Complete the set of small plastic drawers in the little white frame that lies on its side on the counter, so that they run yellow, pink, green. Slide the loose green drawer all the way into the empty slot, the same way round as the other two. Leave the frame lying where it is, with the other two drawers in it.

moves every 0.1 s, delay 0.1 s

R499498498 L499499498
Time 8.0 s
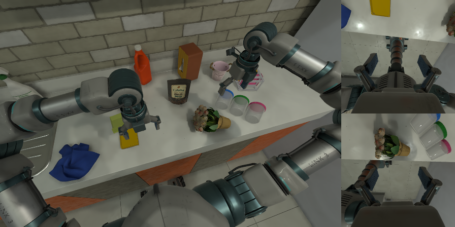C556 R564605349499600500594501533096e616566289 L476609305500600499595500533096e401567277

B499502504
B496509515
R498498498 B492518529
B488526542
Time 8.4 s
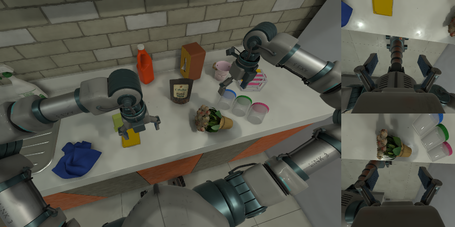C556 R563606348499600499594502533096e614566287 L474609304499600499595501533096e399567278

B484533553
L492498495 B481538562
B479541569
B478542573
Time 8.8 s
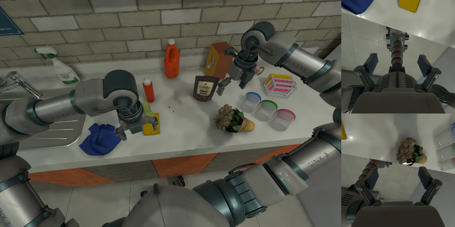C556 R562605348500600499594501533096e616564287 L473609303500600499595500533096e400567279

B478542572
B479539568
B481536562
B484531554
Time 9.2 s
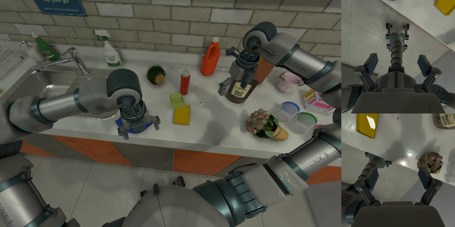C556 R565605349500600499594500534096e620565288 L476609304500600499595500532096e405567281

B488524542
B492517529
B496509514
hold
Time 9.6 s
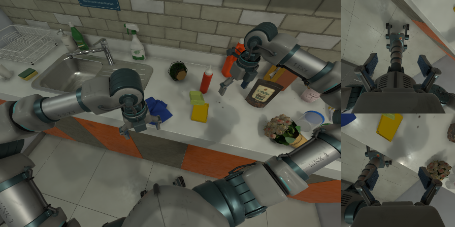C556 R566605349500600500594500533096e619566290 L477609305501600500595500532096e405567280

hold
hold
hold
hold
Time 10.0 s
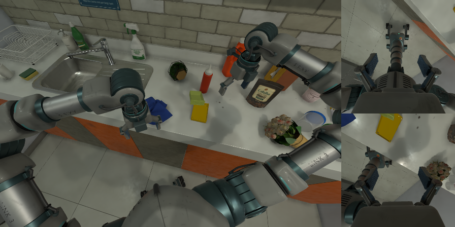C556 R565606349499600499594501533096e616566289 L476609305500600499595501532096e402567278

hold
hold
hold
hold
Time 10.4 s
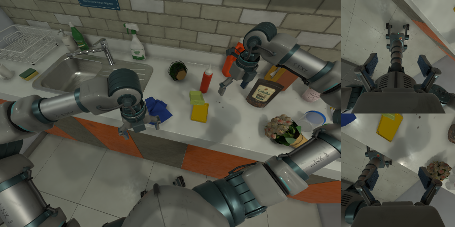C556 R564605349500600500594501533096e616566289 L475609305500600499595500533096e401567277

R500499499499501500500
R500500500498503500497
R500502502497506501500
R500504504496509502494
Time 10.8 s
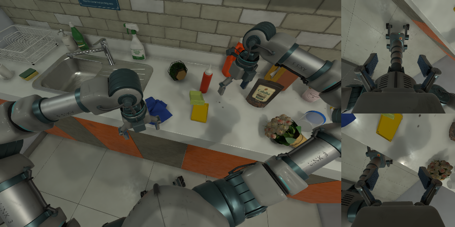C556 R564606349499600497595502530093e615565290 L476609305500600499595500532096e401567277

R501506506494512502500
R501507507492514502496
R500507508492515502500
R500507508492515502496
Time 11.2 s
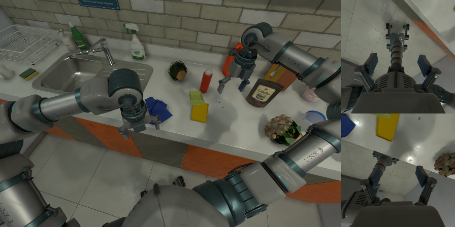C556 R565609353494599487599507511086e613565293 L476609305500600499595500532096e401567277

R500507507492515502500
R500507507492516502497
R500507507492516502500
R501508508492515502496
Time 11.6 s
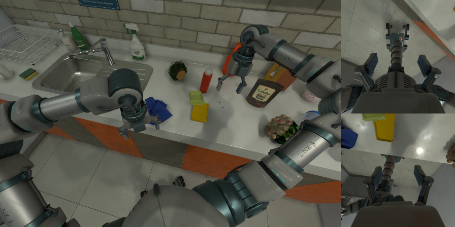C556 R565613357487596477599510486078e609565298 L476609304500600499595500532096e401567277

R501508508492515502500
R500507508492516502496
R500507507493516502500
R500507507493515502497
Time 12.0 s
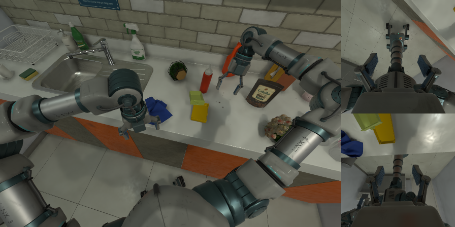C556 R565617361477592469592510462070e607566302 L476609304500600499595500532096e401567277

R500507508492515502500
R500507508492516502496
R500507508492516503500
R500507508492515503497
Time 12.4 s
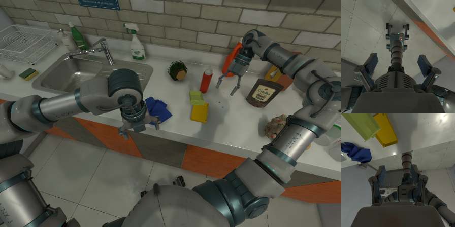C556 R566621365466587464580507440063e605569306 L476609304500600499595500532096e401567277

R500507508492515502500
R500507508492516502496
R500508508492516502500
R500508507492515502496
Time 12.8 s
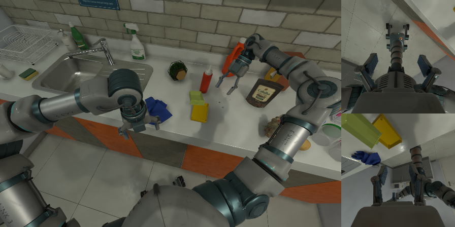C556 R566625370454581462564500423056e604573310 L476609304500600499595500532096e401567277

R500507508492515502500
R500506508492516502497
R499507508492516502500
R500507508493516503496
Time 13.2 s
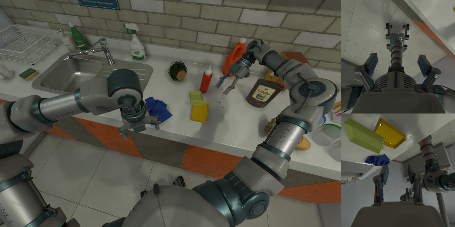C556 R566628374443574464544491411049e604576313 L476609304500600499595500532096e401567277

R500507508493516503500
R500507508492515502497
R500507508492515502500
R499507508492516502496
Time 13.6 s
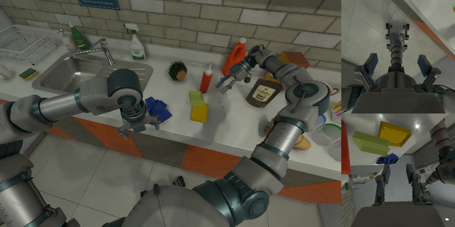C556 R567632379433568470523480405042e604580315 L475609304500600499595500532096e401567277

R498509507492515502500
R497512506493513502500
R492517503495511501500e498505504
R487521500497508501500e498505504
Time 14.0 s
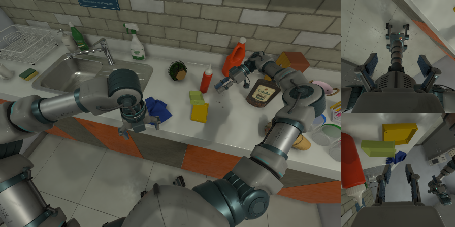C556 R566638383425562478503469405037e605584316 L475609304500600499595500532096e401567277

R485521497498505501500
R485520496
R488515496
R492510496
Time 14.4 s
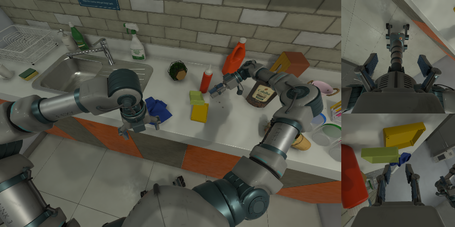C556 R560648382423561480498466406037e605586317 L475609304500600499595500532096e401567277

R496503497
hold
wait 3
R499497498
R498496497
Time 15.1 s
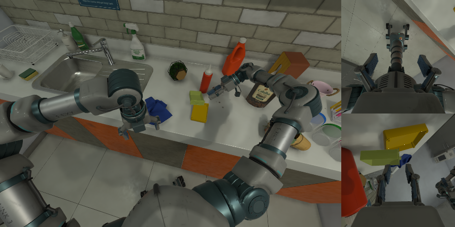C556 R558650382423561481497467406037e605587317 L475609304500600499595500532096e401567277

hold
hold
hold
R495500497500500500497
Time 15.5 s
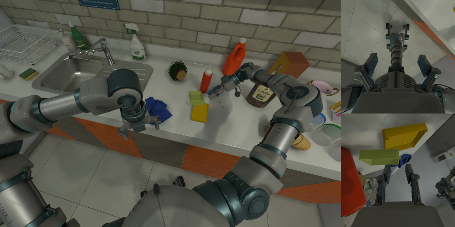C556 R558649382423561481497467406037e605586317 L475609304500600499595500532096e401567277

R490503496501500500492
R485506496
R482508496501500500495
R481510495
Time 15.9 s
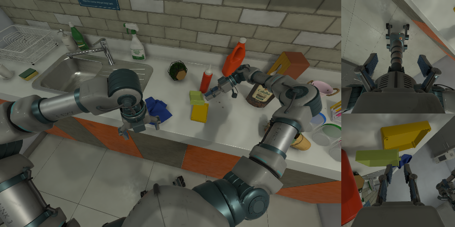C556 R553652381423561481498467405027e605586318 L475609304500600499595500532096e401567277

R484509495
R488507495
R492504496
R496501497
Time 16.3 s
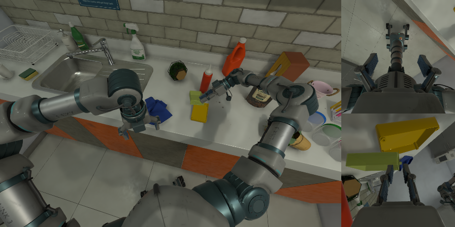C556 R547657380423561481498468405024e604587319 L476609304500600499595500532096e401567277

R499499498500501500497
hold
R500498498500500500479
hold
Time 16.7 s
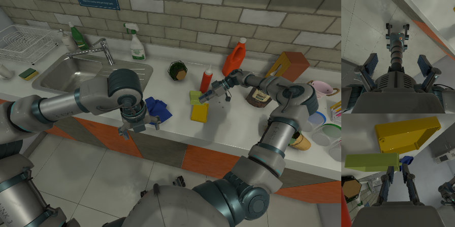C556 R547657379423561482497467405019e604587319 L476609304500600499595500532096e401567277

hold
R499498499
hold
hold
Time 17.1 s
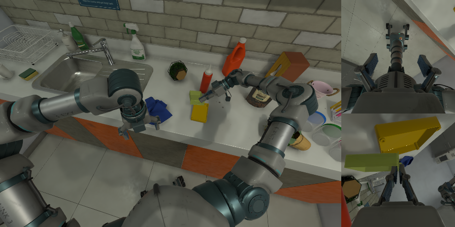C556 R547657380423561481497467405004e604587319 L476609304500600499595500532096e401567277

hold
R499492498
R499485498
R499475498501500499500
R499466496501499499500
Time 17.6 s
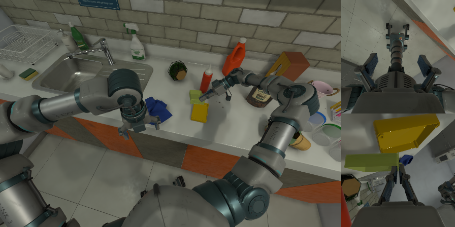C556 R547654379423561482497468405004e604586318 L476609304500600499595500532096e401567277

R498459493502497497500
R497456490505495494500
R496454486507493491500e492467486
R496452483508491489500
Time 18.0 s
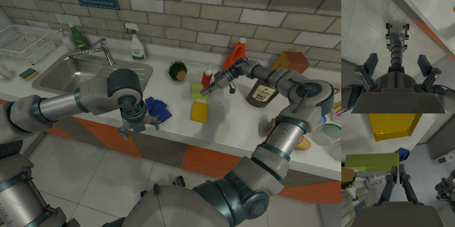C556 R546638377427565482499472404004e605577313 L476609304500600499595500532096e401567277

R495451481509490488500
R495451481509490488500
R496453482509491488500e492477485
R496457484508492489500e496486488
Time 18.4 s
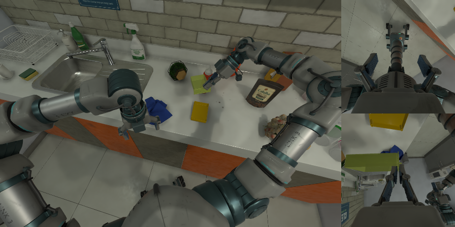C556 R545618370442579483508484402004e601562304 L475609304500600499595500532096e401567277

R497467488506493492500e498494494
R498479492503495495500e497496498
R499489496501498498500e497498501
hold
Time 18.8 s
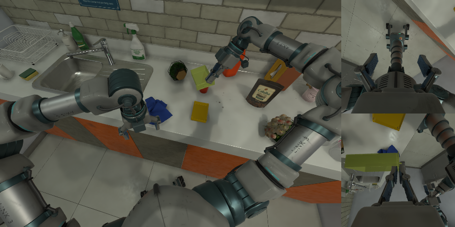C556 R544604365454588485516492402004e600557299 L476609304500600499595500532096e401567277

hold
hold
B499499500
B496495500
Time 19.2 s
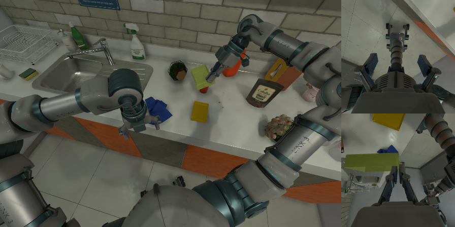C556 R544604365454588485516492402004e600557299 L476609304500600499595500532096e401567277

B492489500
R502498497501500500500 B487483500
B482477500
B478471500
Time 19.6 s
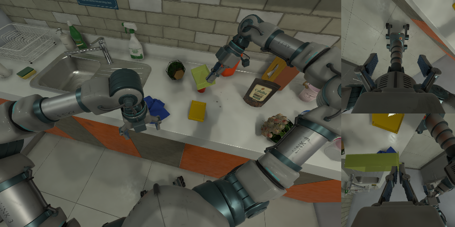C556 R545603365455588486516492402004e602557300 L477609304500600499595500532096e403567278

B475466501
B471462501
B467457500
B465454500
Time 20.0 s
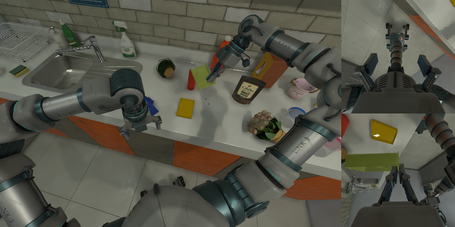C556 R545604365455588485516492402004e600557300 L477609305500600499595500532096e401566278

B462451500
B460449500
B459446500
R501499499 B458444500
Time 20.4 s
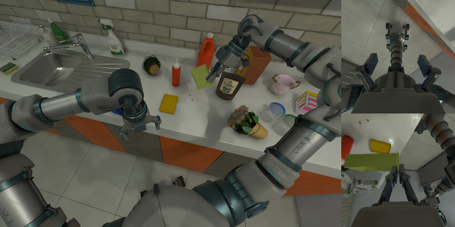C556 R544603365455588486516492402004e598557300 L476609305500600499595500532096e399567279

B457443500
B457443501
B457444501
B458445500
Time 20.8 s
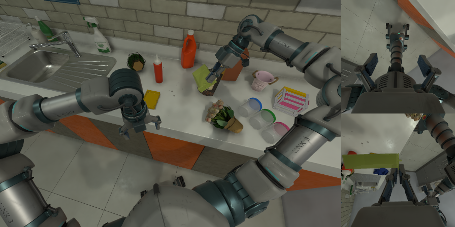C556 R544604365454588486516492402004e597557300 L476609305500600499595500532096e398567279

B460447500
B461449500
B463452500
B466456500
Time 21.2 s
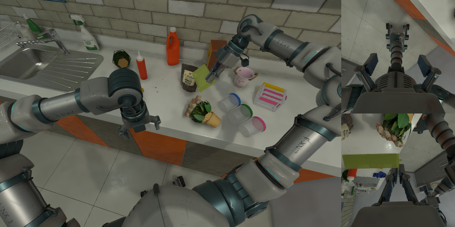C556 R543604365454588486516492402004e596557300 L475609304500600499595501533096e397567278

B469460500
B473464500
B477469500
L497499499 B481474500
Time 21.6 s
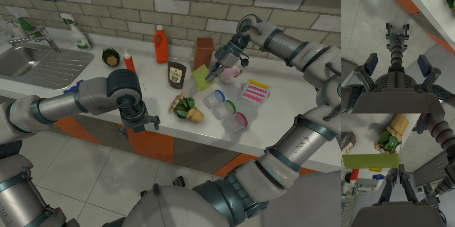C556 R543604365454588486516493402004e596556300 L475609304500600499595501533096e397567278

B484480500
B489486500
B494492500
hold
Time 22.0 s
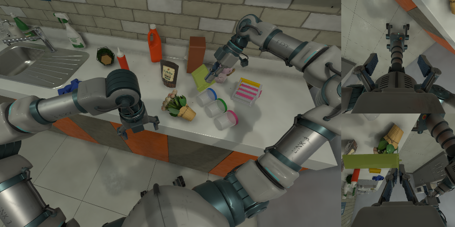C556 R542604365454588486516492402004e597556299 L474609304500600499595501532096e397567277

hold
hold
hold
hold
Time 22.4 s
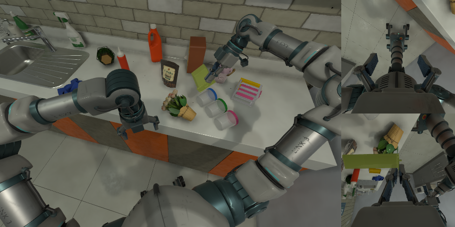C556 R543604365455588486516492402004e600556299 L475609304500600499595500533096e400567276

hold
hold
hold
hold
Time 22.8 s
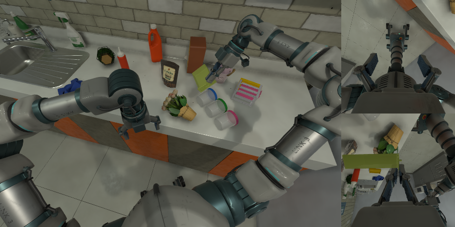C556 R544604365454588486516492402004e600557299 L476609304500600499595500532096e401567277

hold
R503498498501499499500
R510499497502498498500
R519500497504497496500
R527501497505495493500
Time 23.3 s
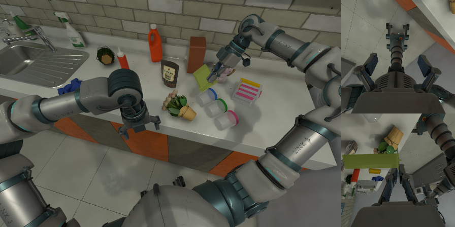C556 R546604365456589486518493402004e601557298 L476609304500600499595500532096e401567277

R537501496507493490500
R544502495508492489500
R548502495508491488500
R550503495509491487500
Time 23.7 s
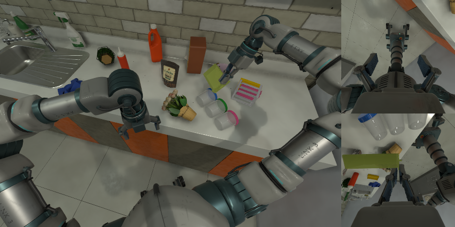C556 R561605364468594492526501404004e607558293 L476609304500600499595500532096e401567277

R550503496509491487500e514504483
R549502496509491487500
R549501495509491487500
R550502495509491487500
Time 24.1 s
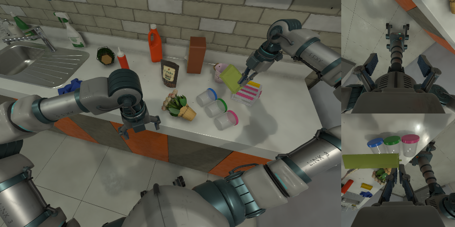C556 R583607363486599502540508409004e614561285 L475609305500600499595500532096e401567277

R550502496509491487500
R550502496509491487500e514511481
R550502496509491487500e513510479
R549501495509491487500
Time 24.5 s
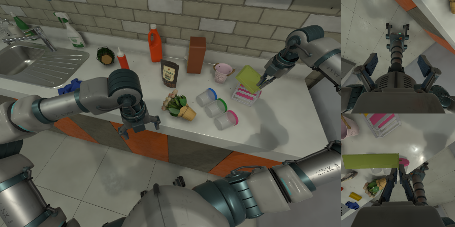C556 R605609361502599515554511416004e621567275 L475609305500600499595500532096e400567277

R549501495509491487500
R550501496509492487500
R550501496509492487500
R549501495509491487500
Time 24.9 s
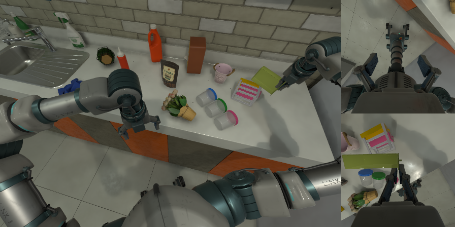C556 R627611360517594530566511426004e627572265 L475609305500600499595500532096e400567277

R549501495510491487500
R549501495510491487500
R545505496509492488500
R539511496508493489500
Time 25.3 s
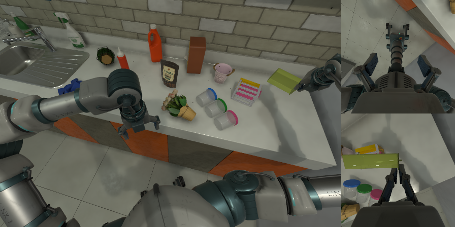C556 R649613359528585545578508437004e630577254 L475609305500600499595500532096e400567277

R529519497507493490500
R520527497506494492500
R510536498505496494500
R502542499503497496500
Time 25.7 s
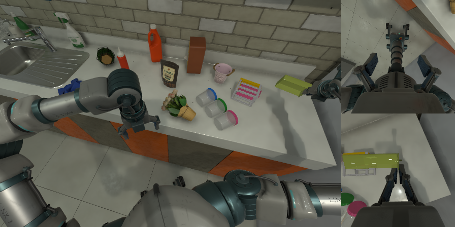C556 R662622358534575557584502446004e631582248 L475609305500600499595500532096e400567277

R497545500502498497500
R495545501
R495542501
R495537500e505514510
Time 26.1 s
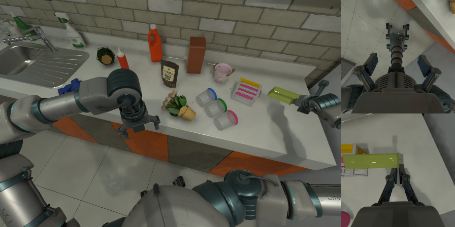C556 R662642359536571560586500449004e632585248 L475609305500600499595500532096e400567277

R496529499
R497520499
R498512498
R499506498
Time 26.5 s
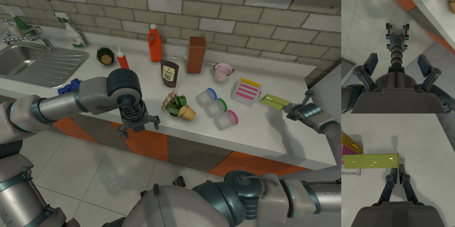C556 R661656359536571560586500449004e634590251 L475609305500600499595500532096e400567277

R499502499
hold
hold
hold
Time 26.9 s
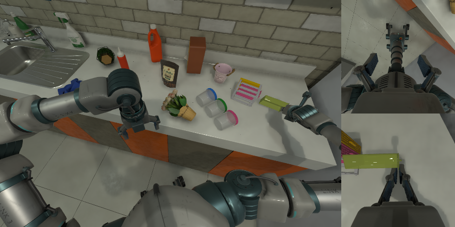C556 R661658359536571560586500449004e634590252 L475609305500600499595500532096e400567277

hold
hold
R501497499
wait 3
R498499498497500502500
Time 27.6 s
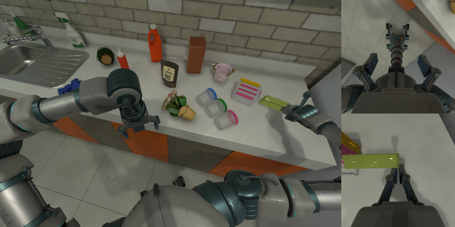C556 R661658359536571560586500449004e634590252 L475609305500600499595500532096e400567277

R497499498493500504500
R495499499489500506500
R494499500486500507500
R493499500485500508500
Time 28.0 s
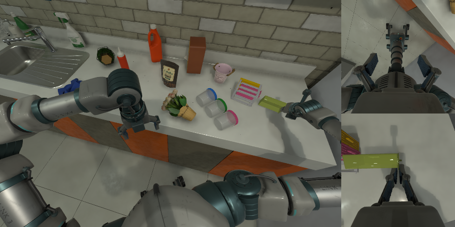C556 R660658359530581551586500449004e634589255 L475609305500600499595500532096e400567277

R493499499486500508500
R492499500490500507500
R491499502494500504500
R491498503497500502500
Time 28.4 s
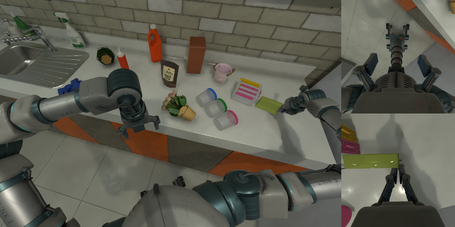C556 R657659360520591535586500449004e634591262 L475609305500600499595500532096e400567277

R492498503499500500500
hold
R498498499
hold
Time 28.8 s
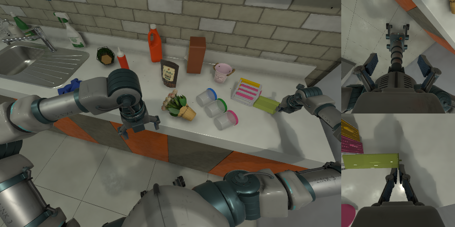C556 R655659361520592533586500449004e634592265 L475609305500600499595500532096e400567277

hold
R499497499
R498497500
R497497501
R496497502
R495497502
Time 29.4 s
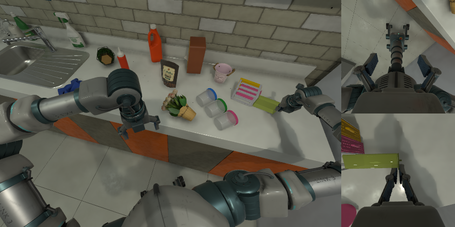C556 R654658362520592533586500449004e634592265 L475609305500600499595500532096e400567277

R493498503
R492498503
R492498503
R494498501
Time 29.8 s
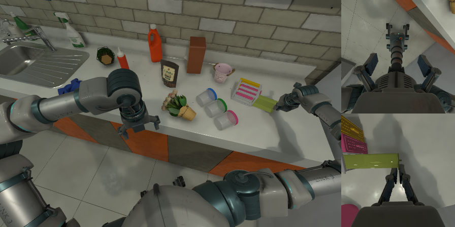C556 R652658364520592533586500449004e634593267 L475609305500600499595500532096e400567277

hold
hold
hold
R497497501
R493497503
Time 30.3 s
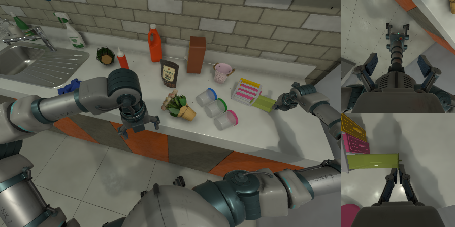C556 R650658364520592533586500449004e634593267 L475609305500600499595500532096e400567277

R487498506
R483499509
R481498510
R479498510
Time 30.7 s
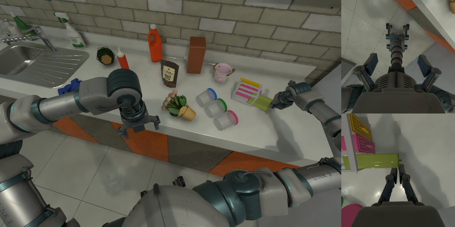C556 R646658368520592533586500449004e634594270 L475609305500600499595500532096e400567277

R479498510
R479498510
R484498507
R489498504500500500510
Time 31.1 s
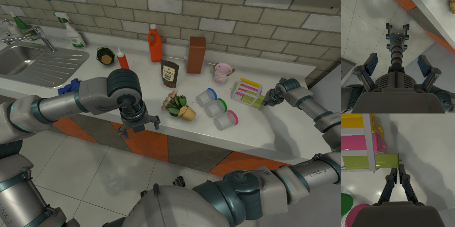C556 R637658373520592533586500449004e634598275 L475609305500600499595500532096e400567277

R494498502501500500508
hold
hold
R499498497
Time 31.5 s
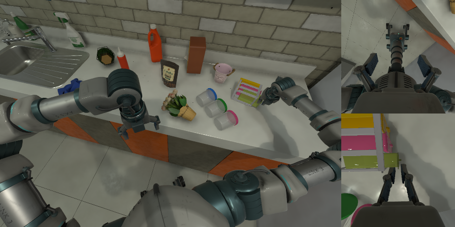C556 R634658374520592534586500449014e634599277 L475609305500600499595500532096e400567277

R497498494503500498500
R495498491507500496500e502493487
R495499487511500494500
R496500484514500493500
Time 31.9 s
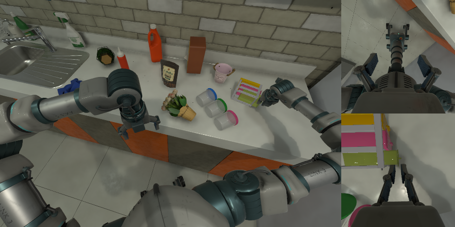C556 R633659372523590538586499449014e634597273 L475609304500600499595500532096e400567277

R504502483514500493500
R513503486514500493500
R517504492511500494500
R518504500508500496500
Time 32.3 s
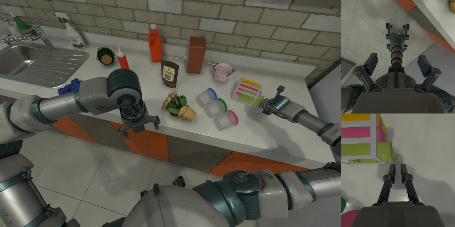C556 R635660367533577555586500448014e634590263 L475609305500600499595500532096e400567277

R516503510505500498500
R511502517502500499500
R503501516
R494500512
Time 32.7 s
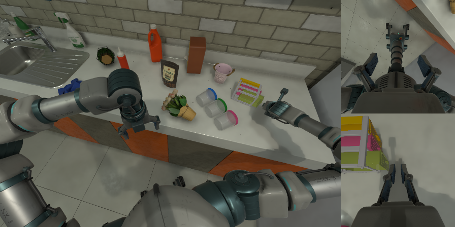C556 R642662371536571561586501449014e635592265 L475609305500600499595500532096e400567278

R488498509
R486497507
R487497505
R490498504
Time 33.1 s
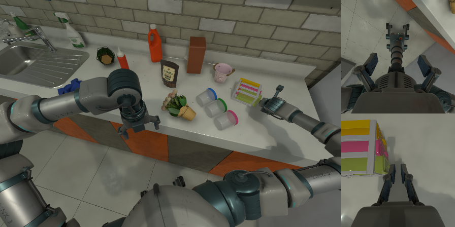C556 R638663376536571561586501448014e635595269 L475609305500600499595500532096e400567277

R493498502
R496498501
hold
hold
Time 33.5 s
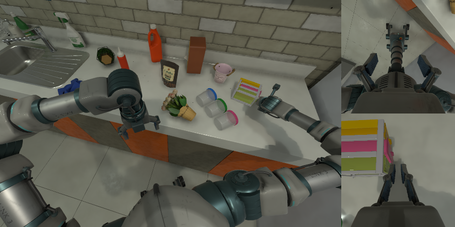C556 R635663377536571561586501448014e635597271 L475609305500600499595500532096e400567277

hold
hold
R498498499
hold
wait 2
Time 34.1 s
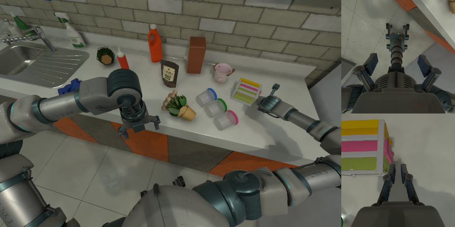C556 R635663377536571561586501448014e635597271 L475609305500600499595500532096e400567277

R502498495
R505496489500500500510
R508489481
R509481475500500500532e500486476
R508471472e498482471
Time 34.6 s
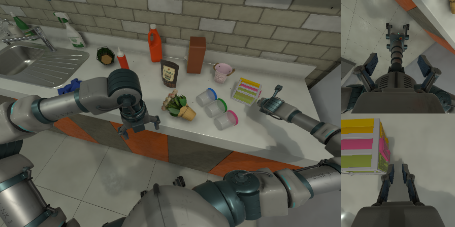C556 R637661373536571561586501448024e634593267 L475609305500600499595500532096e400567277

R506464471500500500539
R504460471
R503461473500500500523
R502470479
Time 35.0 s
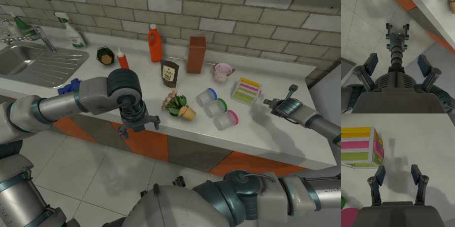C556 R640647361536570561586501448071e632583252 L475609305500600499595500532096e400567277

R501480486
R501489494
hold
R500498499
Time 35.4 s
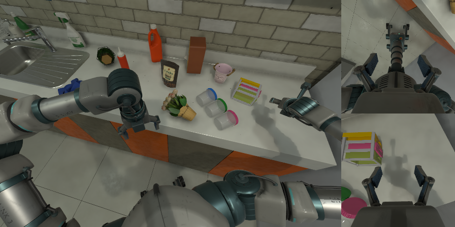C556 R641638355536570561586501448080e629578245 L475609305500600499595500532096e400567278

hold
hold
hold
hold
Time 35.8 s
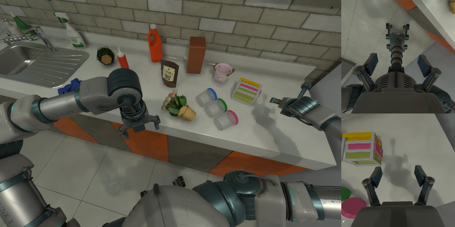C556 R641638355536570561586501448080e629577245 L475609305500600499595500532096e400567278

hold
hold
hold
hold
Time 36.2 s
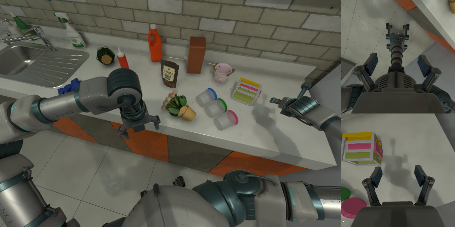C556 R641638355536570561586501448080e629577245 L475609305500600499595500532096e400567277

hold
hold
hold
hold
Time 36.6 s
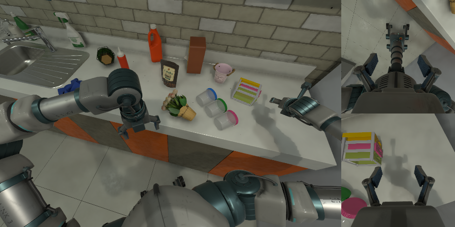C556 R641638355536570561586501448080e629577245 L475609305500600499595500532096e400567277

done
